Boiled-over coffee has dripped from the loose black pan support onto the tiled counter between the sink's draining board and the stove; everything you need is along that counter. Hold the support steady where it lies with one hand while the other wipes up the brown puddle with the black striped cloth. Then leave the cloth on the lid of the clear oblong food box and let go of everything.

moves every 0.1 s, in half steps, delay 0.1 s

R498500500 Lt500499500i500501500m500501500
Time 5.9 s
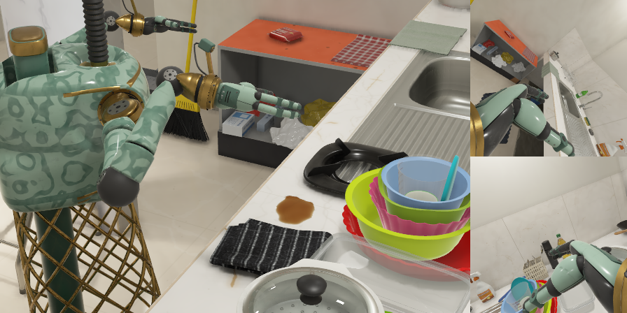C529 R521641550587532538544489411080t513490603i518589604m503590605e449666519 L466667727591499459461464415080t513510603i518411604m503411605e375683699

R498508498500498500500 L513504491502502500500t500491501i500509501m500509500
R498520498498494502500 L531508476506504502500t500489501i500513501m500512500
R498534496498490504500 L552512463510508505500t500486501i500514501m500512500
R498542494498486504500 L569516452514510507500t500488500i500512500m500512500
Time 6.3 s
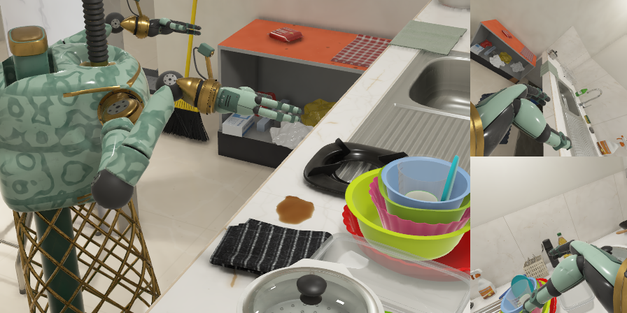C529 R521644550585533541546489412080t513490603i518589604m503590605e447668519 L471668724590502457460466415068t513501604i518422605m503420605e376682701

R498546492496486506500 L575518444514510507500t500488500i500511500m500512500
R498548492496486506500 L577518442514512505500t500496500i500501500m500502500
R498550496496484506500 L579518444514512505500t501484498i500509499m500505499
R496550496496484506500 L579520444516512507500t500498500i500502500m500501500
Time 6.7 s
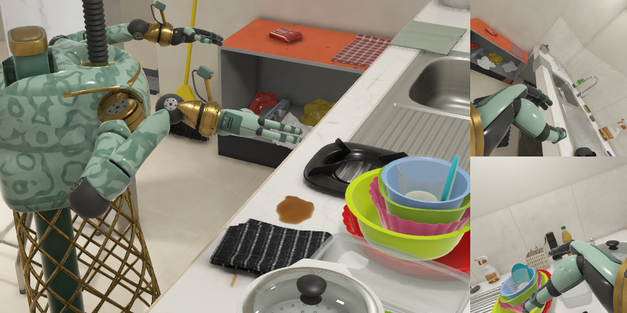C529 R520655548579537549556488418080t513490603i518589604m503590605e436673521 L488672711586510449453473416047t513490605i518431606m503430605e385676711

R496548496496486506500 L577520446516510507500t501486498i500511498m500507499
R496548496496486506500 L577520446514510505500t499503500i500499500m500503500
R496548496496486506500 L577520446514510505500
R496548494496486506500 L577520446516510507500t499506501
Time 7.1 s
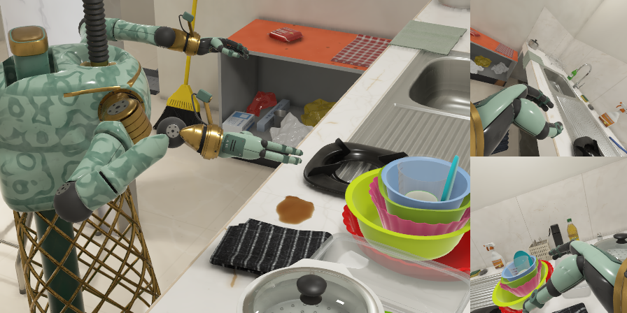C529 R520667548570543557567488426080t513490603i518589604m503590605e427678524 L508678697579521443446481418035t513483604i518436605m504435605e410662722

R496548494496486506500 L577520444516510507500
R496548496496486506500 L575520444514510505500
R496548498496484506500 L575522444514510505500
R496548496496484506500 L577522444516512505500
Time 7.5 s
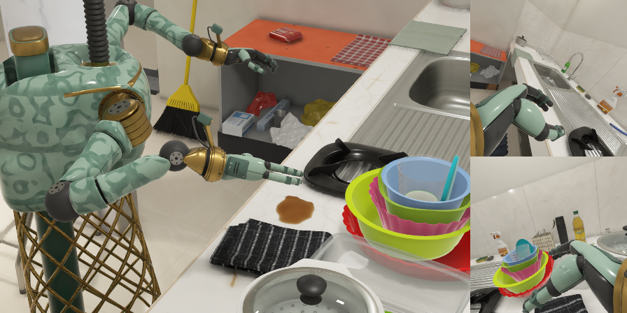C529 R519677547563547562574489434080t513490603i518589604m503590605e423678525 L523682686574530440441486421039t512487605i518435605m504434605e428654720

R498548496496486506500 L577522446516512505500
R498548498496486506500 L575524446514510505500
R496546498496486504500 L575524446514510505500
R496546498496486504500 L573526446514510505500
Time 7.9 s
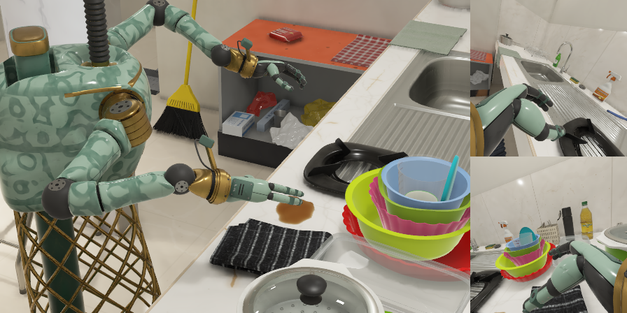C529 R519688547553551567582490443080t513490603i518589604m503590605e422677526 L540688673566540437434492426039t512487605i518435605m504434605e449651711

R496548500496484506500 L573530448516510505500
R498548500496484506500 L571534448516510505500
R498544498496486506500 L563534453514508505500
R498536500496488504500 L552532461512506505500
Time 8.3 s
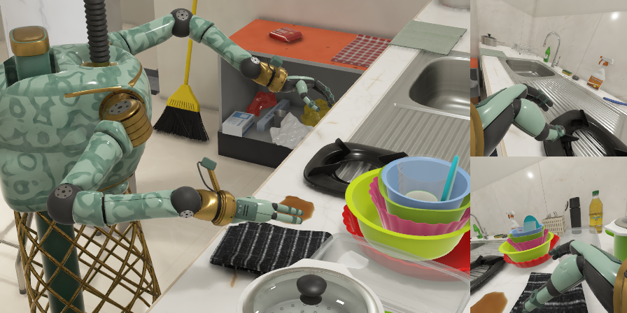C529 R519699546544554572588492453080t513490603i518589604m503590605e424679526 L556696660558551437428497431039t512487605i518435605m504434605e465653694

R496528502496492504500 L538528470508506502500
R496520502496494502500 L523522479506504500500
R496512502498496502500 L511514491504502498500
hold
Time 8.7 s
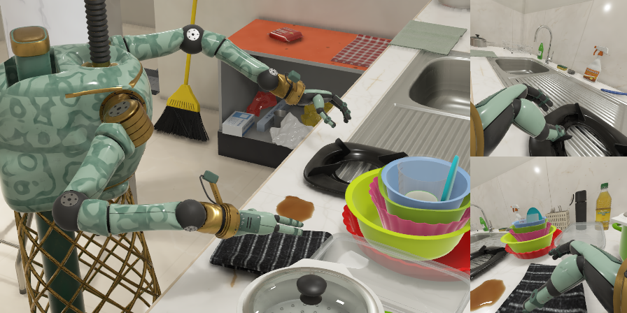C529 R519705546538557573591493459080t513490603i518589604m503590605e426683526 L564703654554556437424500434039t512487605i518435605m504434605e473659678

hold
R498498502
hold
hold
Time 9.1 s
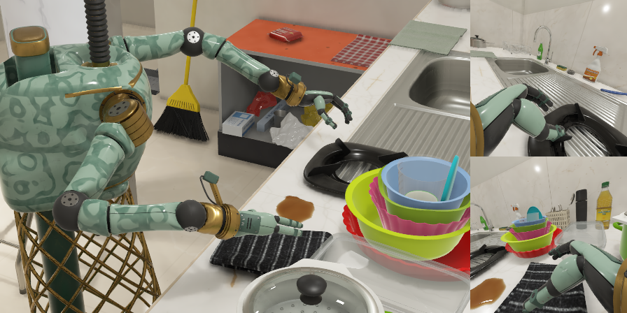C529 R519705546537557573591493459080t513490603i518589604m503590605e426683526 L565703654555556438425500434039t512487605i518435605m504434605e473659678

hold
R496498502 L490500501
hold
hold
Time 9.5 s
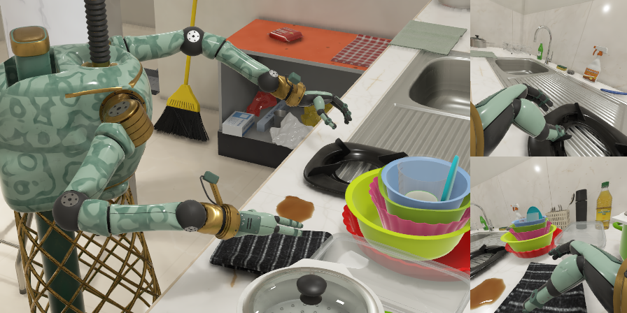C529 R519705546537557573591493459080t513490603i518589604m503590605e426683526 L564703654555556438425500434039t512487605i518435605m504434605e473659679

hold
R493520510 L498518498
R489542517 L502536496500502500500
R491554518e500520508 L506546496
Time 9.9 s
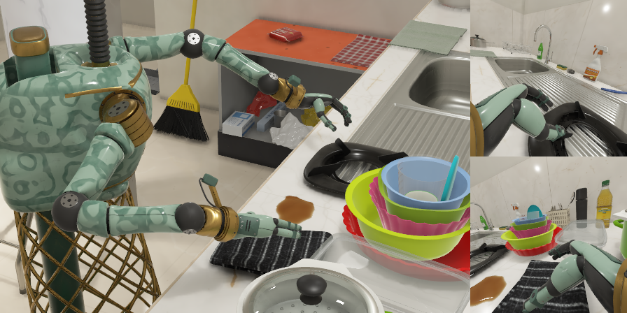C529 R518708547537557573591493459080t513490603i518589604m503590605e425684526 L565706653554556437424500434039t512487605i518435605m504434605e473661678

R491558516e504522508 L504548498500502500500
R493552510e503526510 L498542498500502500500
R494540506e506522508 L496532500
R496526504 L494520500
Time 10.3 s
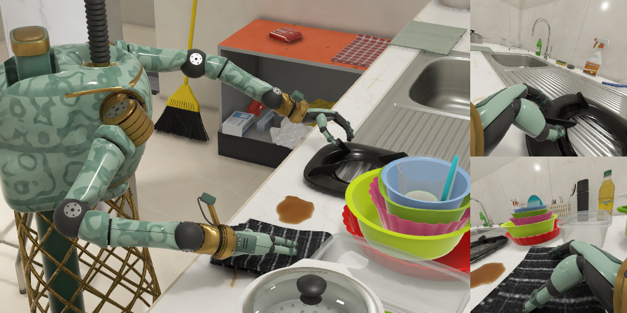C529 R517721550538557573591493459080t513490603i518589604m504590605e425690529 L567717653553556437423500436039t512487605i518435605m504434605e474674672

R496518502 L492512500
R496512502
L494504502500502500500
Rt496499500m497498501
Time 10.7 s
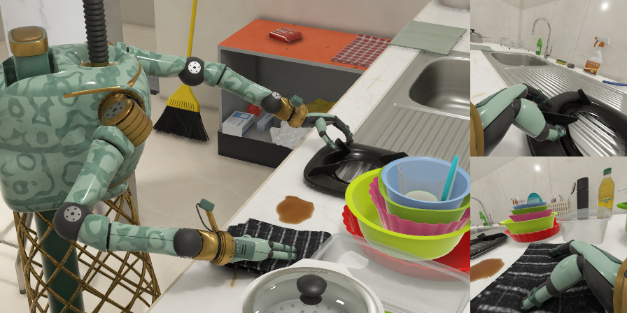C529 R516723550538557573591492459080t516490604i518589604m506591605e425691530 L566718653553556436423500436039t512487605i518435605m504434605e473676670

Rt496503501i500496501m497494501 Lt500495500i500504500m499504501
Rt496504501 Lt500494500i500505500
Ri500494501 L498504500t500494500
Rt496505500i500494500m497494500 Lt500495500i500505500m499506500
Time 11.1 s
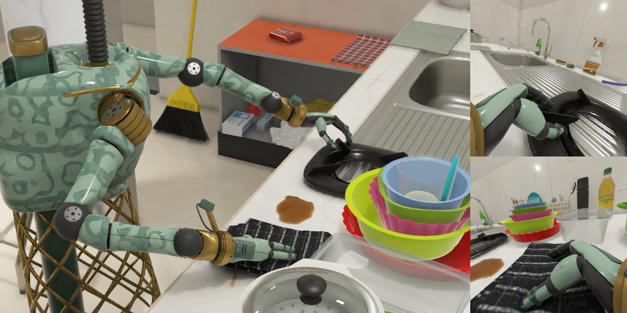C529 R517723550538557573591492459080t516491604i518585605m506590605e425691530 L566718653553556436423501436033t512482605i518438605m504435606e473676670

Lt500495500i500505500m499506499
R500506502t496506501i500496500m497494501 Lt500496500i500505500m499506499
Rt496507500i500495500m497493501 Lt500496500i500505500m499506499
Rt496508501i500495500 Lt500496500i500505500m499506500
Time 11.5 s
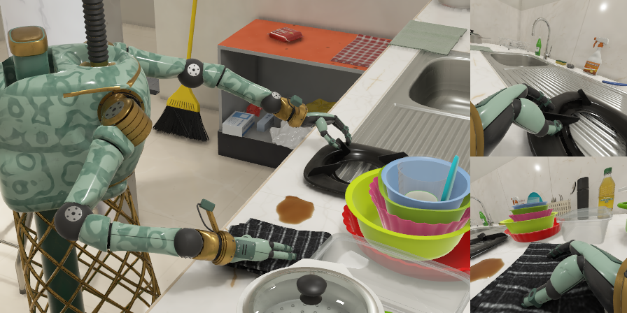C529 R517723550538557573591492459077t517494604i518579605m506588604e425692530 L566718653553556437423501436023t513477605i518444605m504438605e473677669

Ri500495500 Lt500496500i500505500
Rt496506500i500495500m497493501 Lt500495500i500505500m499505500
Rt496506500i500495500 Lt500495500i500505500m499506500
Ri500495500 Lt500495500i500505500m499506499
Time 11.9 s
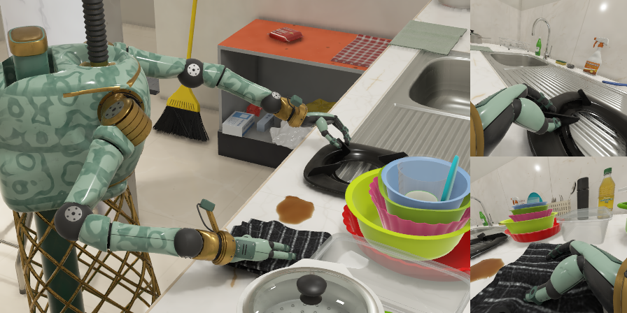C529 R517723550538557573591492459067t517500604i518572605m506587604e425692530 L566718653553556437423501436013t513472605i518451605m504441606e473677669

Rt496506500i500495500m497498501 Lt500495500i500505500m499506499
Rt496506500i500495500 Lt500495500i500506500m499507499
Rt496506500i500495500 Lt500500499
Rt496506500i500495500m497498501 Lm500505500
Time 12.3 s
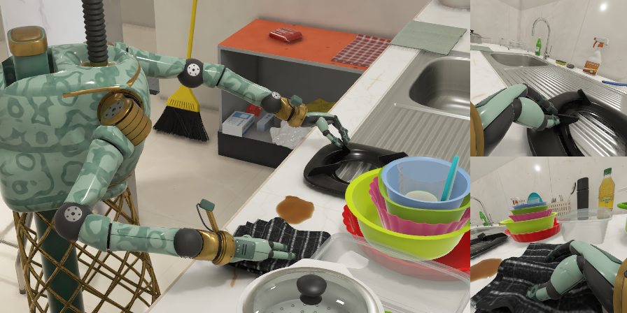C529 R517723550538557573591492459060t517504604i518567605m506588605e425692530 L566718653553556436423501436005t513468605i518455606m504446605e473677669

Rt496506500i500495500m497499501 Lm500505500
Ri500495500 Lm500505500
Rt496505500i500495500 Lt500501500m499505500
Rt496505500i500495500 Lm499506499
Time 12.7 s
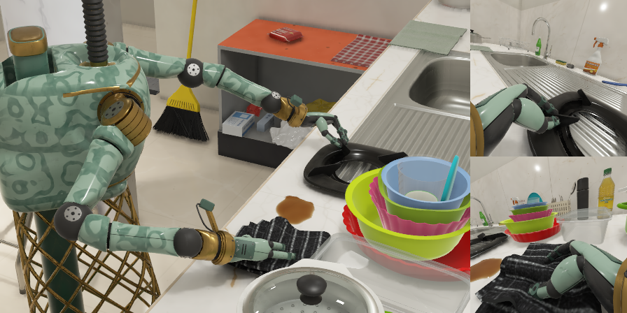C529 R517723550538557573591492458055t516508605i518562605m506588605e425692530 L566718653553556436423501436004t513470604i518456606m504450606e473677669

Ri500494500
Rt497504500i500494500 Lm500506499
Rt497504500i500494500 Lm500505500
Ri500493500
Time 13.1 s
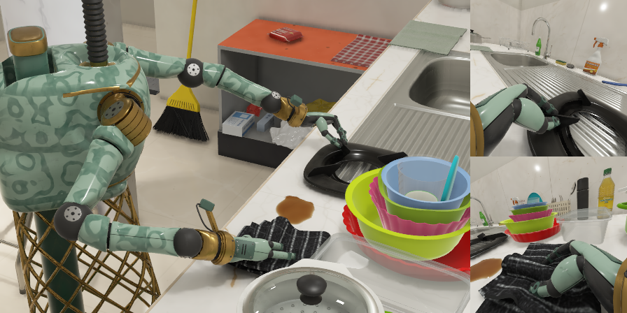C529 R517723550538557573591492458049t516510605i518557606m506588605e425692530 L566718653553556436423501436003t513471604i518457606m504454605e473677669

Rt497499499i500493499 Lt501493498i499506497m500501499
Rt497498500i500492499 Lt502480493i498515494m500504497
Ri500492499 Lt504470485i498521489m500508495
Lt505469483i497522488m500510495
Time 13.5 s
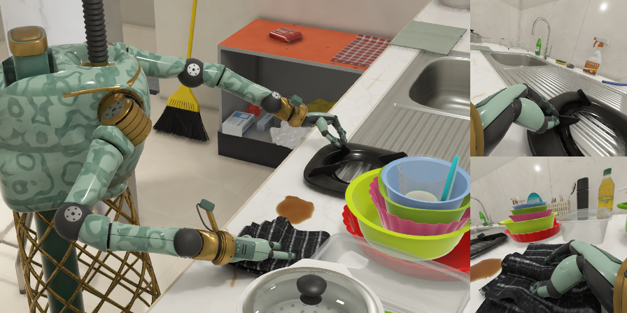C529 R517723550538557573591492458046t516510605i518550606m506588605e425692530 L566718653553556436423500436000t512468604i518460605m504455604e473677669

Ri499493499 Lt505469483i496522487m501511495
Ri499493499
Ri499492499
Ri500492499 Lm498510494
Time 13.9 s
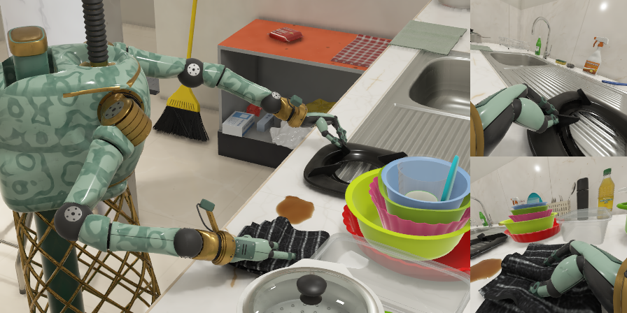C529 R517723550538557573591492458045t516510605i518548606m506587605e425692530 L566718653553556436423500436000t513467604i518460605m507456605e473677669

Rt497513498i499489495m498495500
Rt499526494i498482491m498490500
Rt500536488i497477486m498486500
R498504502t500532489i497477488m497486500
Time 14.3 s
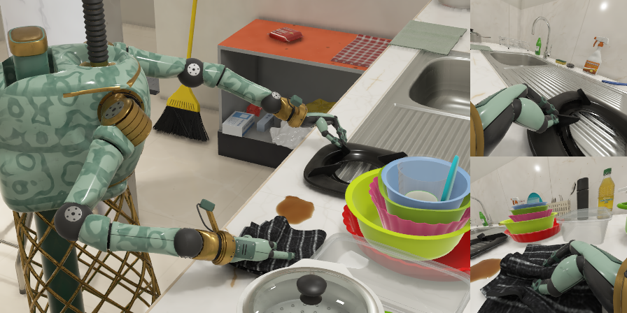C529 R517723550538557573591492458032t516518604i518542605m506583605e425692530 L566718653553556436423500436000t513467604i518460605m507456604e473677669

R498502502t500530489m497487500
Rt501530488i496476486m497489499
Rt501532487i496475485m498489499
R498502502t501533486m498490499 Lt506470483m497511494
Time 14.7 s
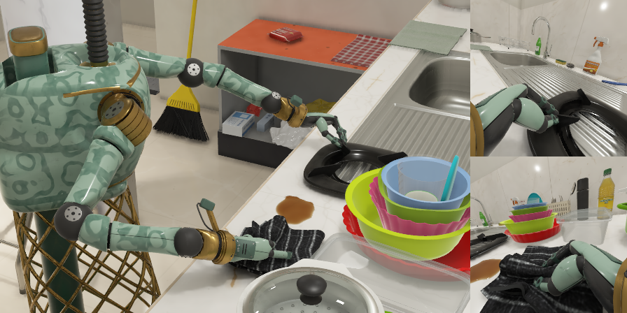C529 R517722550538557573591492458024t515520604i518541605m506574605e425691530 L566718653553556436423500436000t513468604i518460605m507456604e473677670

Rt501534486m498490499
R498502502t502535485m498491499
hold
hold
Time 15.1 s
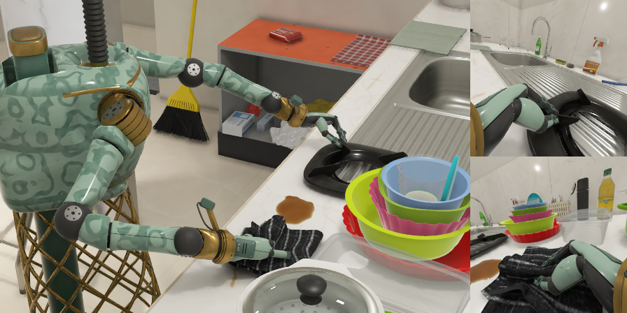C529 R517722550538557573591492459021t515522604i518541605m505569604e425691530 L566718653553556436423500436000t512467604i518460605m504456605e473677670

Rm499493499
R498504506t502535484
R499502522m499493499
R502500540
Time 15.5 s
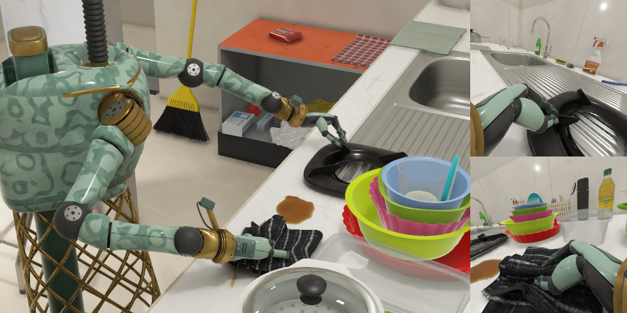C529 R517722551538557573591492458020t516522604i518541605m505568604e425691530 L566718653553556436423500436000t512467603i518460605m504456605e473677669

R501500556m499494499
R498500566e510504499
R500500572e498554528
R504502578e502572542
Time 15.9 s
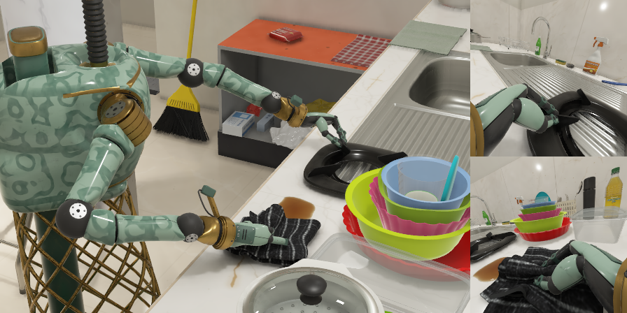C529 R517722563538558573591493459019t515522604i518541605m504566604e427688527 L566718653553556436423500436000t512467603i518460605m504456605e473677670

R505504582t502535484e514564541
R509506583e526550531
R516506579e539540522
R520504571m500495500e547536521
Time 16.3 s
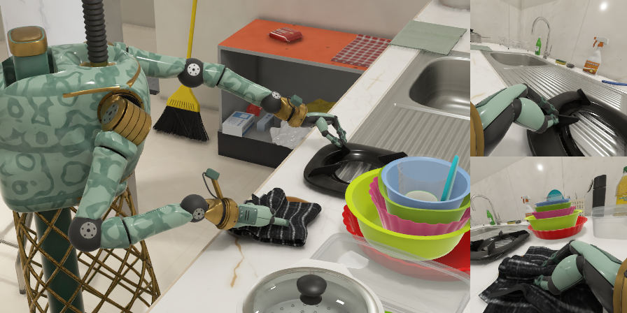C529 R519722580538557573591492458019t516522604i518542605m504566604e429702536 L566718653553556436423500436000t512467603i518460605m504456605e473677670

R531504562e557530517
R545506553e572520510
R554506529e576500494
R556504499t502536484e569478476
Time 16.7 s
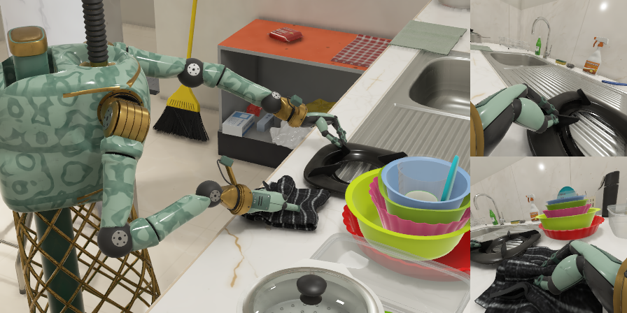C529 R527722592538557573591492459018t516522604i518542605m505564604e442709540 L566718653553556436423500436000t512467603i518460605m504456605e473677670

R546504468e546462462
R521506445
R489506441m499497499
R463504452m499496499
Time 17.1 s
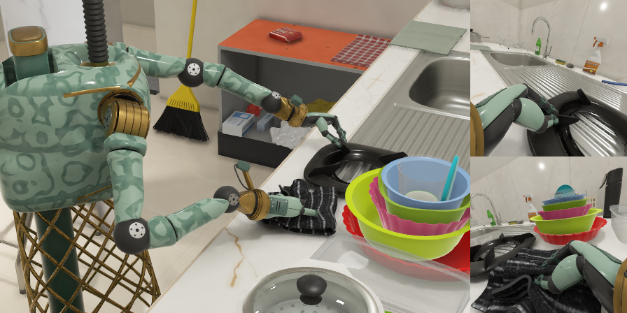C529 R534722585537557573591493459018t516523605i518542605m505564604e451702533 L566718653553556436423500436000t512468604i518460605m504456605e473677670

R447504477
R445506513
R460506542
R485504559e513526521 Lt507470483
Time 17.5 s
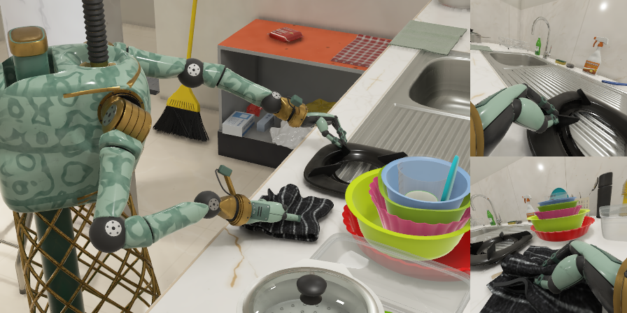C529 R524722583538557573591492459018t516523605i518542606m505566604e441699530 L566718653553556436423500436000t512467603i518460605m504456605e473677669

R515504561e549520515
R539504550e569514512
R552504529
R556504497
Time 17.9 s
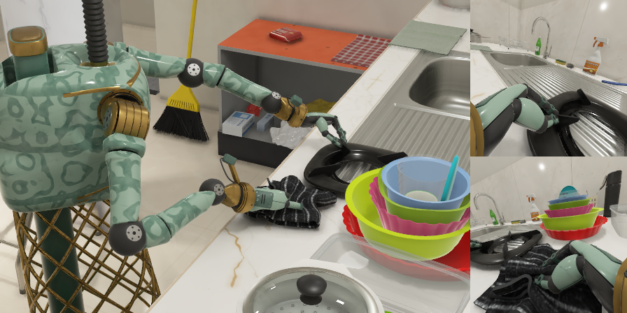C529 R529722594538557573591492459017t516523605i518542606m505564604e448704534 L566718653553556436423500436000t513467603i518460605m504456605e473677669

R544506468
R519506447
R489504441
R461504452
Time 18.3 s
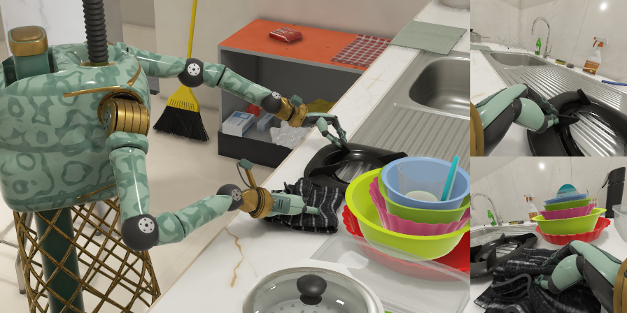C529 R535722587537557573591493459017t516523605i518542606m505564604e455699531 L566718653553556436423500436000t513468604i518460605m504456605e473677669

R445504479
R445506515
R462506542e475534523
R489504557e506546532
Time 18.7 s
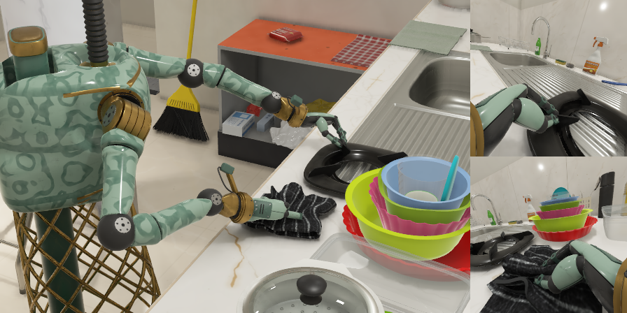C529 R525722585538557573591492459018t516523605i518542606m505565604e445696528 L566718653553556436423500436000t513467604i518460605m504456605e473677669

R515504561
R539504552
R552504529
R556504495e544498508
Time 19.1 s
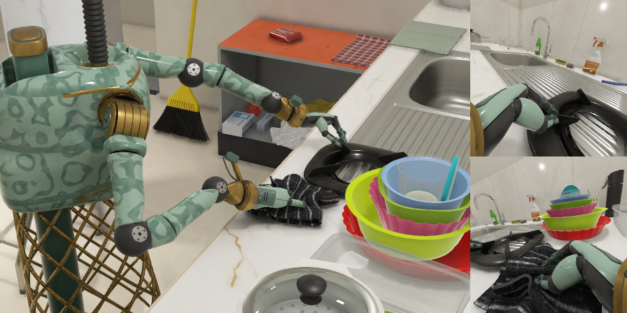C529 R530722596538557573591493459017t516523605i518542606m504564604e451705536 L566718653553556436423500436000t513467604i518460605m504456605e473677670

R542506466e516490495
R517506445e491474473
R494504436e474462461
R478500435e464456460
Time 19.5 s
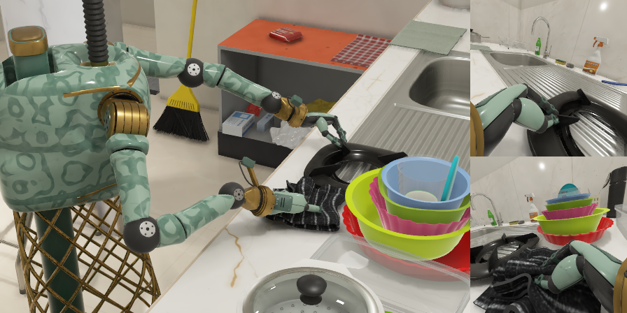C529 R536722587537557573591493459017t516523605i518542606m505564604e454700532 L566718653553556436423500436000t513468604i518460605m504456605e473677669

R474492432e462450462
R478480427
R482466425
R488454431 L496504502t508469483i496521488m500511493
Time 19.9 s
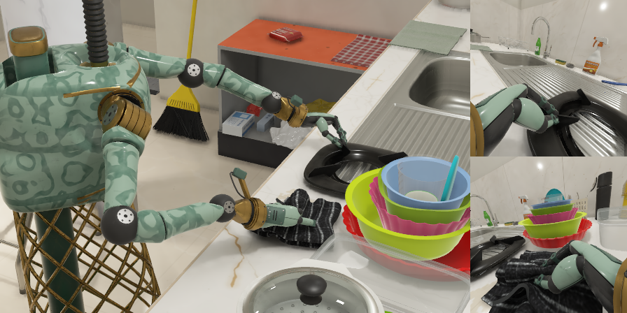C529 R532719572537557573591493459017t515523605i518542606m504564604e447690525 L566718653553556436423500436000t513468604i518460605m504456605e473677669

R493448442
R494446456
R494448466 L496506502
R496450470
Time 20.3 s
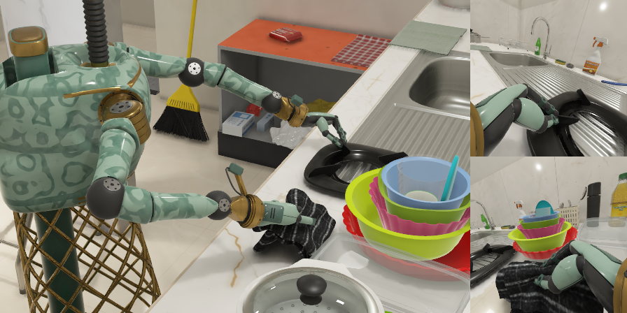C529 R530708560537558573591494459017t515523605i518542606m504563604e443672520 L566718653553556436423500437000t512468604i518460605m503456604e473676670

R496452472 Lt509469482m501510494
R493452476500500498500
R493450480
R491450483 Lm502508496
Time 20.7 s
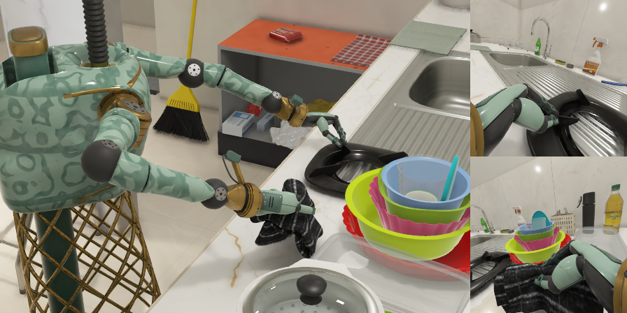C529 R529697553538557573591493458017t515523605i518542606m504563604e443654520 L566718653553556436423500437000t512468604i518461605m502457604e473677670

R491456487
R494476496
R498494500
hold
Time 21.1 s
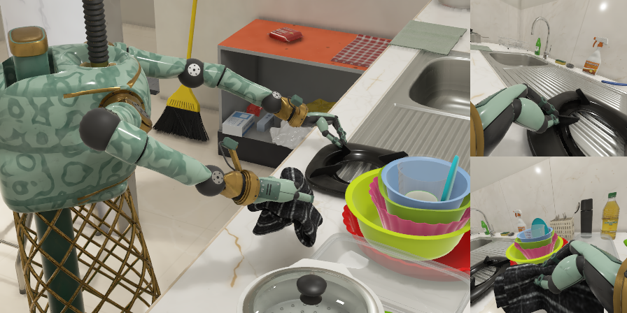C529 R528690551538557573591493459017t515523605i518543606m504563604e443641524 L566718653553556436423500436000t513468604i518460605m503457604e473677670

hold
hold
hold
hold
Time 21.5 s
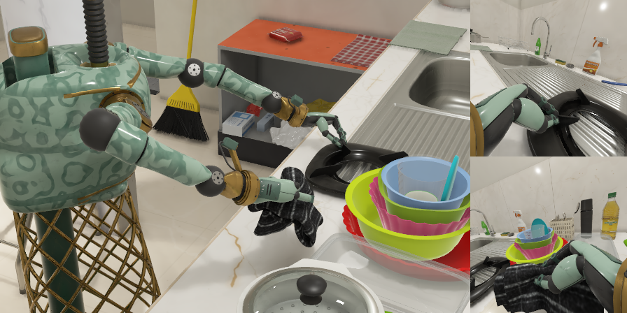C529 R528690551538557573591493459017t515523605i518543606m504563604e443641524 L566718653553556436423500436000t513468604i518460605m503457604e473677670

R498500504
hold
hold
hold
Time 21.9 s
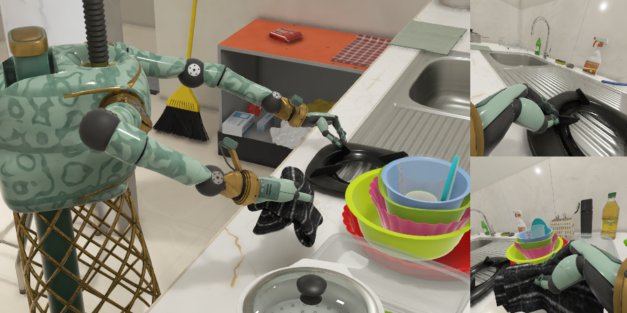C529 R528690551538557573591493459017t515523605i518543606m504563604e443641524 L566718653553556436423500436000t513468604i518460605m503457604e473677670

hold
hold
hold
Rt502535483
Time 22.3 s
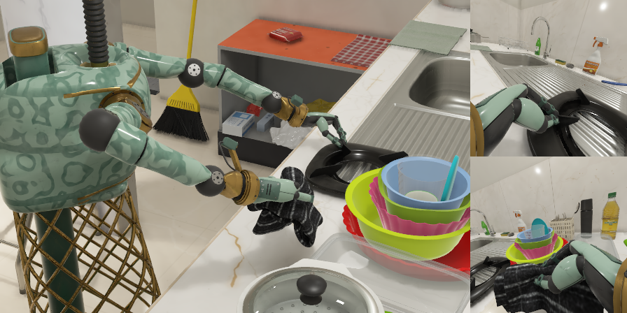C529 R528690551538557573591493459017t515523605i518543606m504563604e443641524 L566718653553556436423500436000t513468604i518460605m503457604e473677670

hold
hold
R509482490500504500500
R521462475500510498500
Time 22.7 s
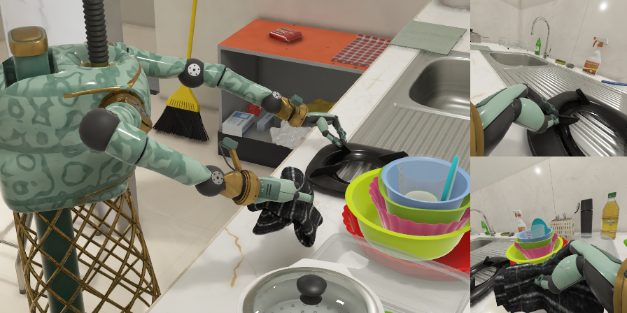C529 R528689551538557573591493458017t515523605i518543606m504563604e443641524 L566718653553556436423500436000t513468604i518460605m503457604e473677670

R534456458500516498500
R547454442500520498500
R554462437502522498500
R556470433502522498500
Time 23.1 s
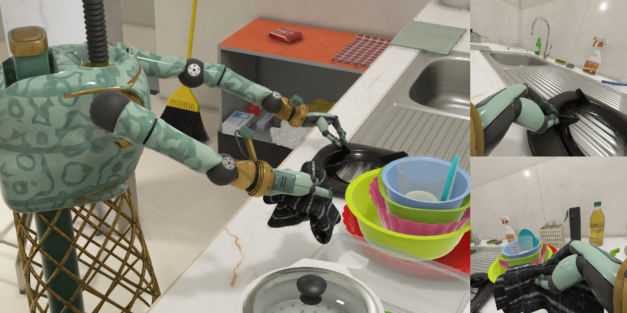C529 R537680540547557568585493447017t515524604i518543606m504563604e448634528 L566718653553556436423500436000t513468604i518460605m503457604e473677670

R560478429500522498500
R560486427500522496500
R560494427500522496500t503534484
R558502429500524496500
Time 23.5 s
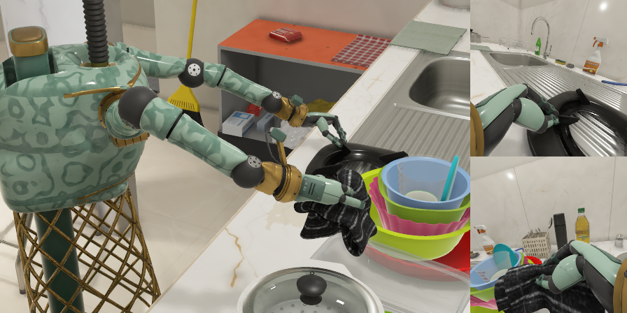C529 R551676524557555560576493435016t514525604i519544606m504563604e459634530 L566718653553556436423500436000t513468604i518460605m503457604e473677670

R547512442500520498500
R537518454500516498500
R532522458500516498500e551534513
R528534463500516498500e563532525
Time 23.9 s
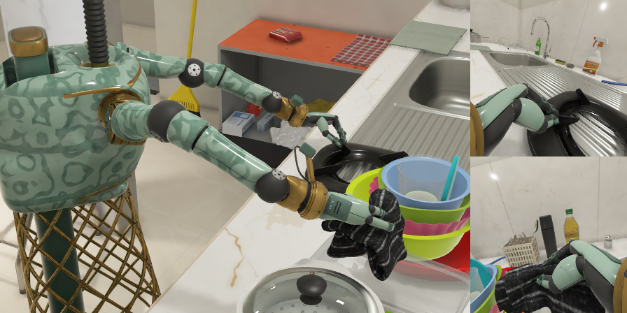C529 R562679511565554553567493426015t513526604i519544606m504563604e471640531 L566718653553556436423500436000t513468604i518460605m503457604e473677670

R524548471500516496500e562540529 L494504502
R517554479500516496500e553544525 L494502502
R509552490498514498500e535536518
R500540498498512500500e521522513 L494500500
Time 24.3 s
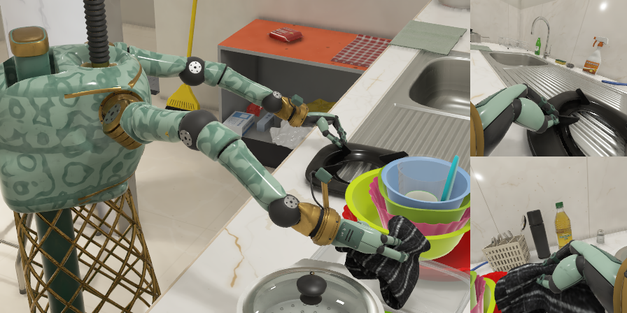C529 R567689505571553546558493419015t513526604i519545606m504563604e484648537 L566718653553556436423500437000t512468604i518460605m503457604e473676671

R494530500500508500500e514518509
R494518502500504498500e512516507 Lt508468482i496522488m501509496
R494508502e506510504
hold
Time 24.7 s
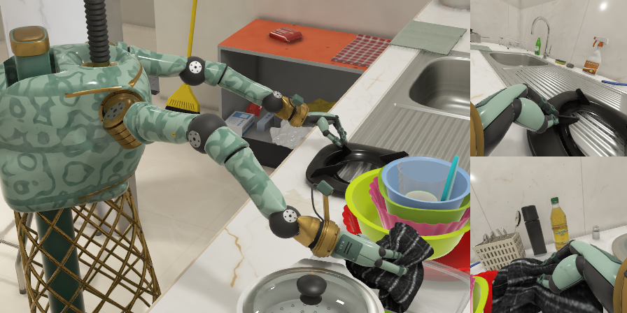C529 R567695505574552543554492416015t513527604i519545606m504563604e487651539 L567717653553556436423500436000t512468604i518460605m502457604e474676670

hold
hold
L492502502
R496502502500502502500t503527489i496476489m500499500 Lt505482493i498511495m502505498
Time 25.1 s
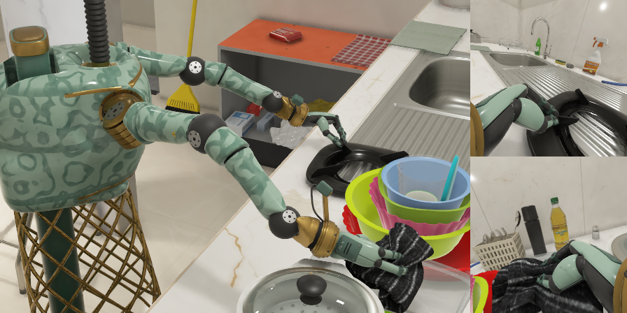C529 R567695505574552543554492416015t513527604i519545606m504563604e487651539 L567717653553556436423500437000t511468604i518461605m501457604e473676670

R496500502t501503501i499502501m499509502 Lt499500500i500499500m500501500
Rt500476503i500533501m499521502 Lt500501500m499498500
R496498502t500466500i500538499m499523500 L492498500t500502500i499498501m499497500
Rt500460495i498537495m500521498 L492498500t501502499i500496501m499495500
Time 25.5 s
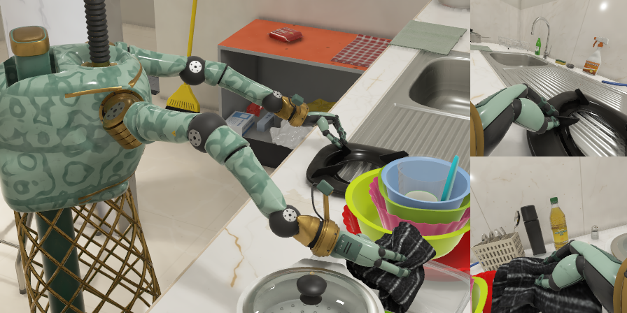C529 R567695504574553542553493416039t514518607i519562609m503577607e487651539 L567717653553556436423500436000t511471604i518460605m501457604e474675671

R496496504t499467491i497530491m500514497 L492496502t501507500i501488501m499491501
R494494504t499478491i498516494m500504499 L492490502t502516500i500476499m499482501
R494492504t499496499i500504499m500498501 L490488501t502521500i500474499m502479501
R492482504t499507503i501495502 L486482505t501512500i499482499
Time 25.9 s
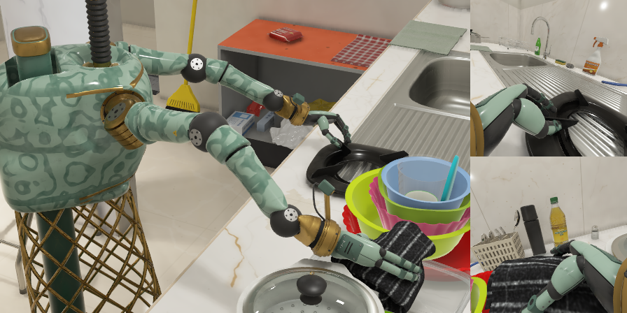C529 R568694504574553542553493416080t513480599i517595601m503593604e487650539 L567716652553556436423500436024t512481604i518445605m500444605e474674671

R490468503 L484472507t500504500i500493500m503493500
R486454507t500507503m500499500 L477464509500498500500t500501500i500497500m501496500
R479440509 L471454510t500509500i500490500m500490500
R469432514 L461446510t500517500i500481500m500482500
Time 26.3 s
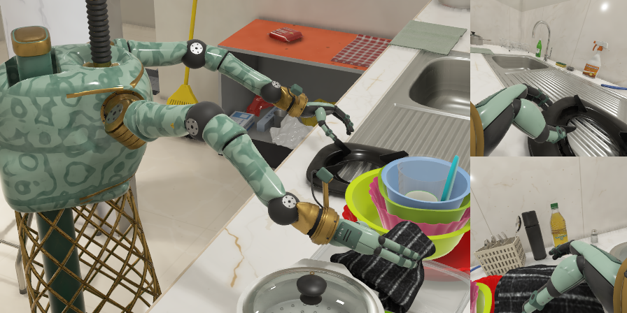C529 R566687504574553542553493416080t512488603i518590604m503590605e485645540 L565709654553556437423500436045t513490604i518432605m503432605e473667677

R459428524 L452444507t500519499i500481499m500481500
R448432531e470434528 L444448503m500486500
R440444537e453436521 L438452501i500495499e472452541
R440460541e443448511 L440462499
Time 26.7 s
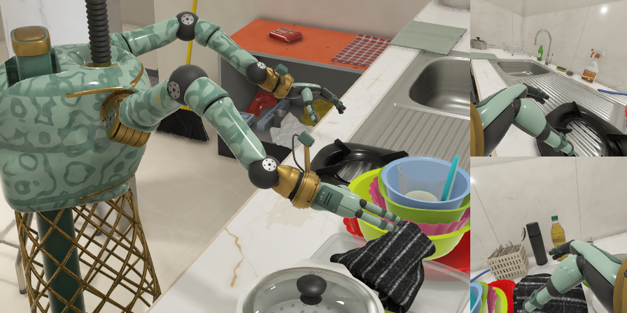C529 R555670510574553542553493415080t513489603i518590604m503590605e475626546 L553695655554556437424501435080t513510603i518411604m503411605e466650691

R448474537e446464503 L448472497
R465488526e460482496 L464484498500502502500
R485498513e484496493 L484496499
R498502506
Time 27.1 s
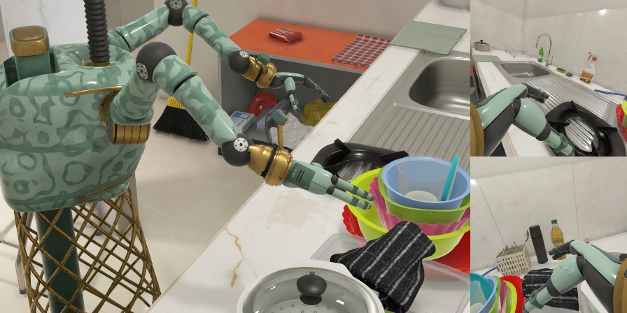C529 R548666516574553542553493415080t513489603i518590604m503590605e465620546 L546691655553556437423500436080t513510603i518411604m503410605e463646695

hold
hold
hold
hold
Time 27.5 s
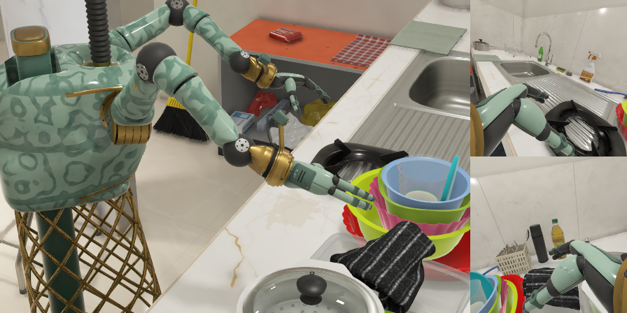C529 R548667516574553542553493416080t513489603i518590604m503590605e465620546 L546691654553556436423500436080t513510603i518411604m503410605e462645695

R492496504
hold
L498500502
hold
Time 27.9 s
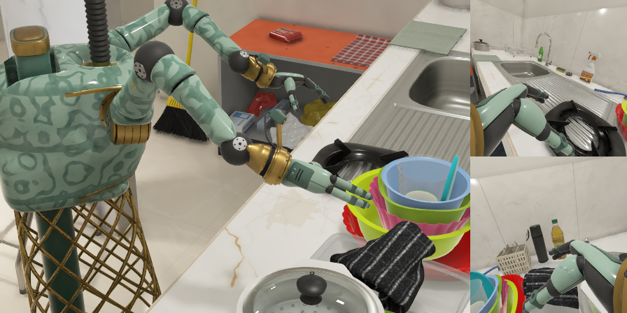C529 R547666516574553542553493416080t513489603i518590604m503590605e464620546 L546691654553556436423500436080t513510603i518411604m503410605e462645695

hold
hold
hold
hold
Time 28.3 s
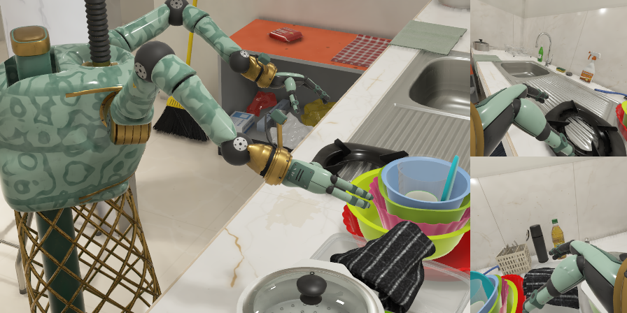C529 R548666516574553542553493416080t513489603i518590604m503590605e464620546 L546691655553556436423500436080t513510603i518411604m503410605e462645695

hold
hold
hold
hold
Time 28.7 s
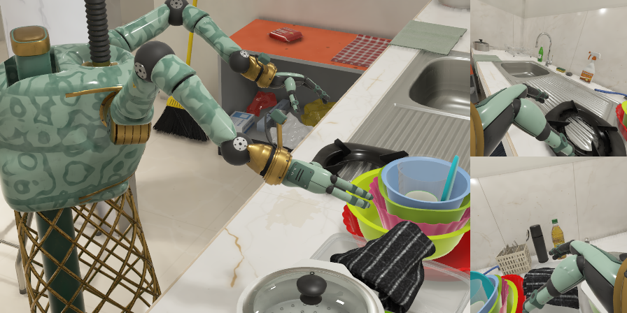C529 R548666516574553542553493416080t513489603i518590604m503590605e464620546 L546691655553556436423500436080t513510603i518411604m503410605e462645695

hold
hold
hold
hold
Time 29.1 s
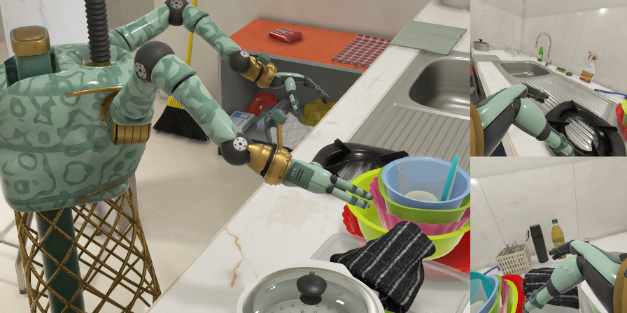C529 R548666516574553542553493416080t513489603i518590604m503590605e464620546 L546691655553556436423500436080t513510603i518411604m503410605e462645695

hold
hold
hold
hold
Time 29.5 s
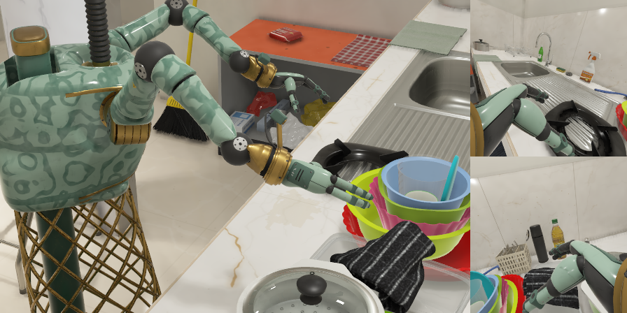C529 R548666516574553542553493416080t513489603i518590604m503590605e464620546 L546691655553556436423500436080t513510603i518411604m503410605e462645695

done
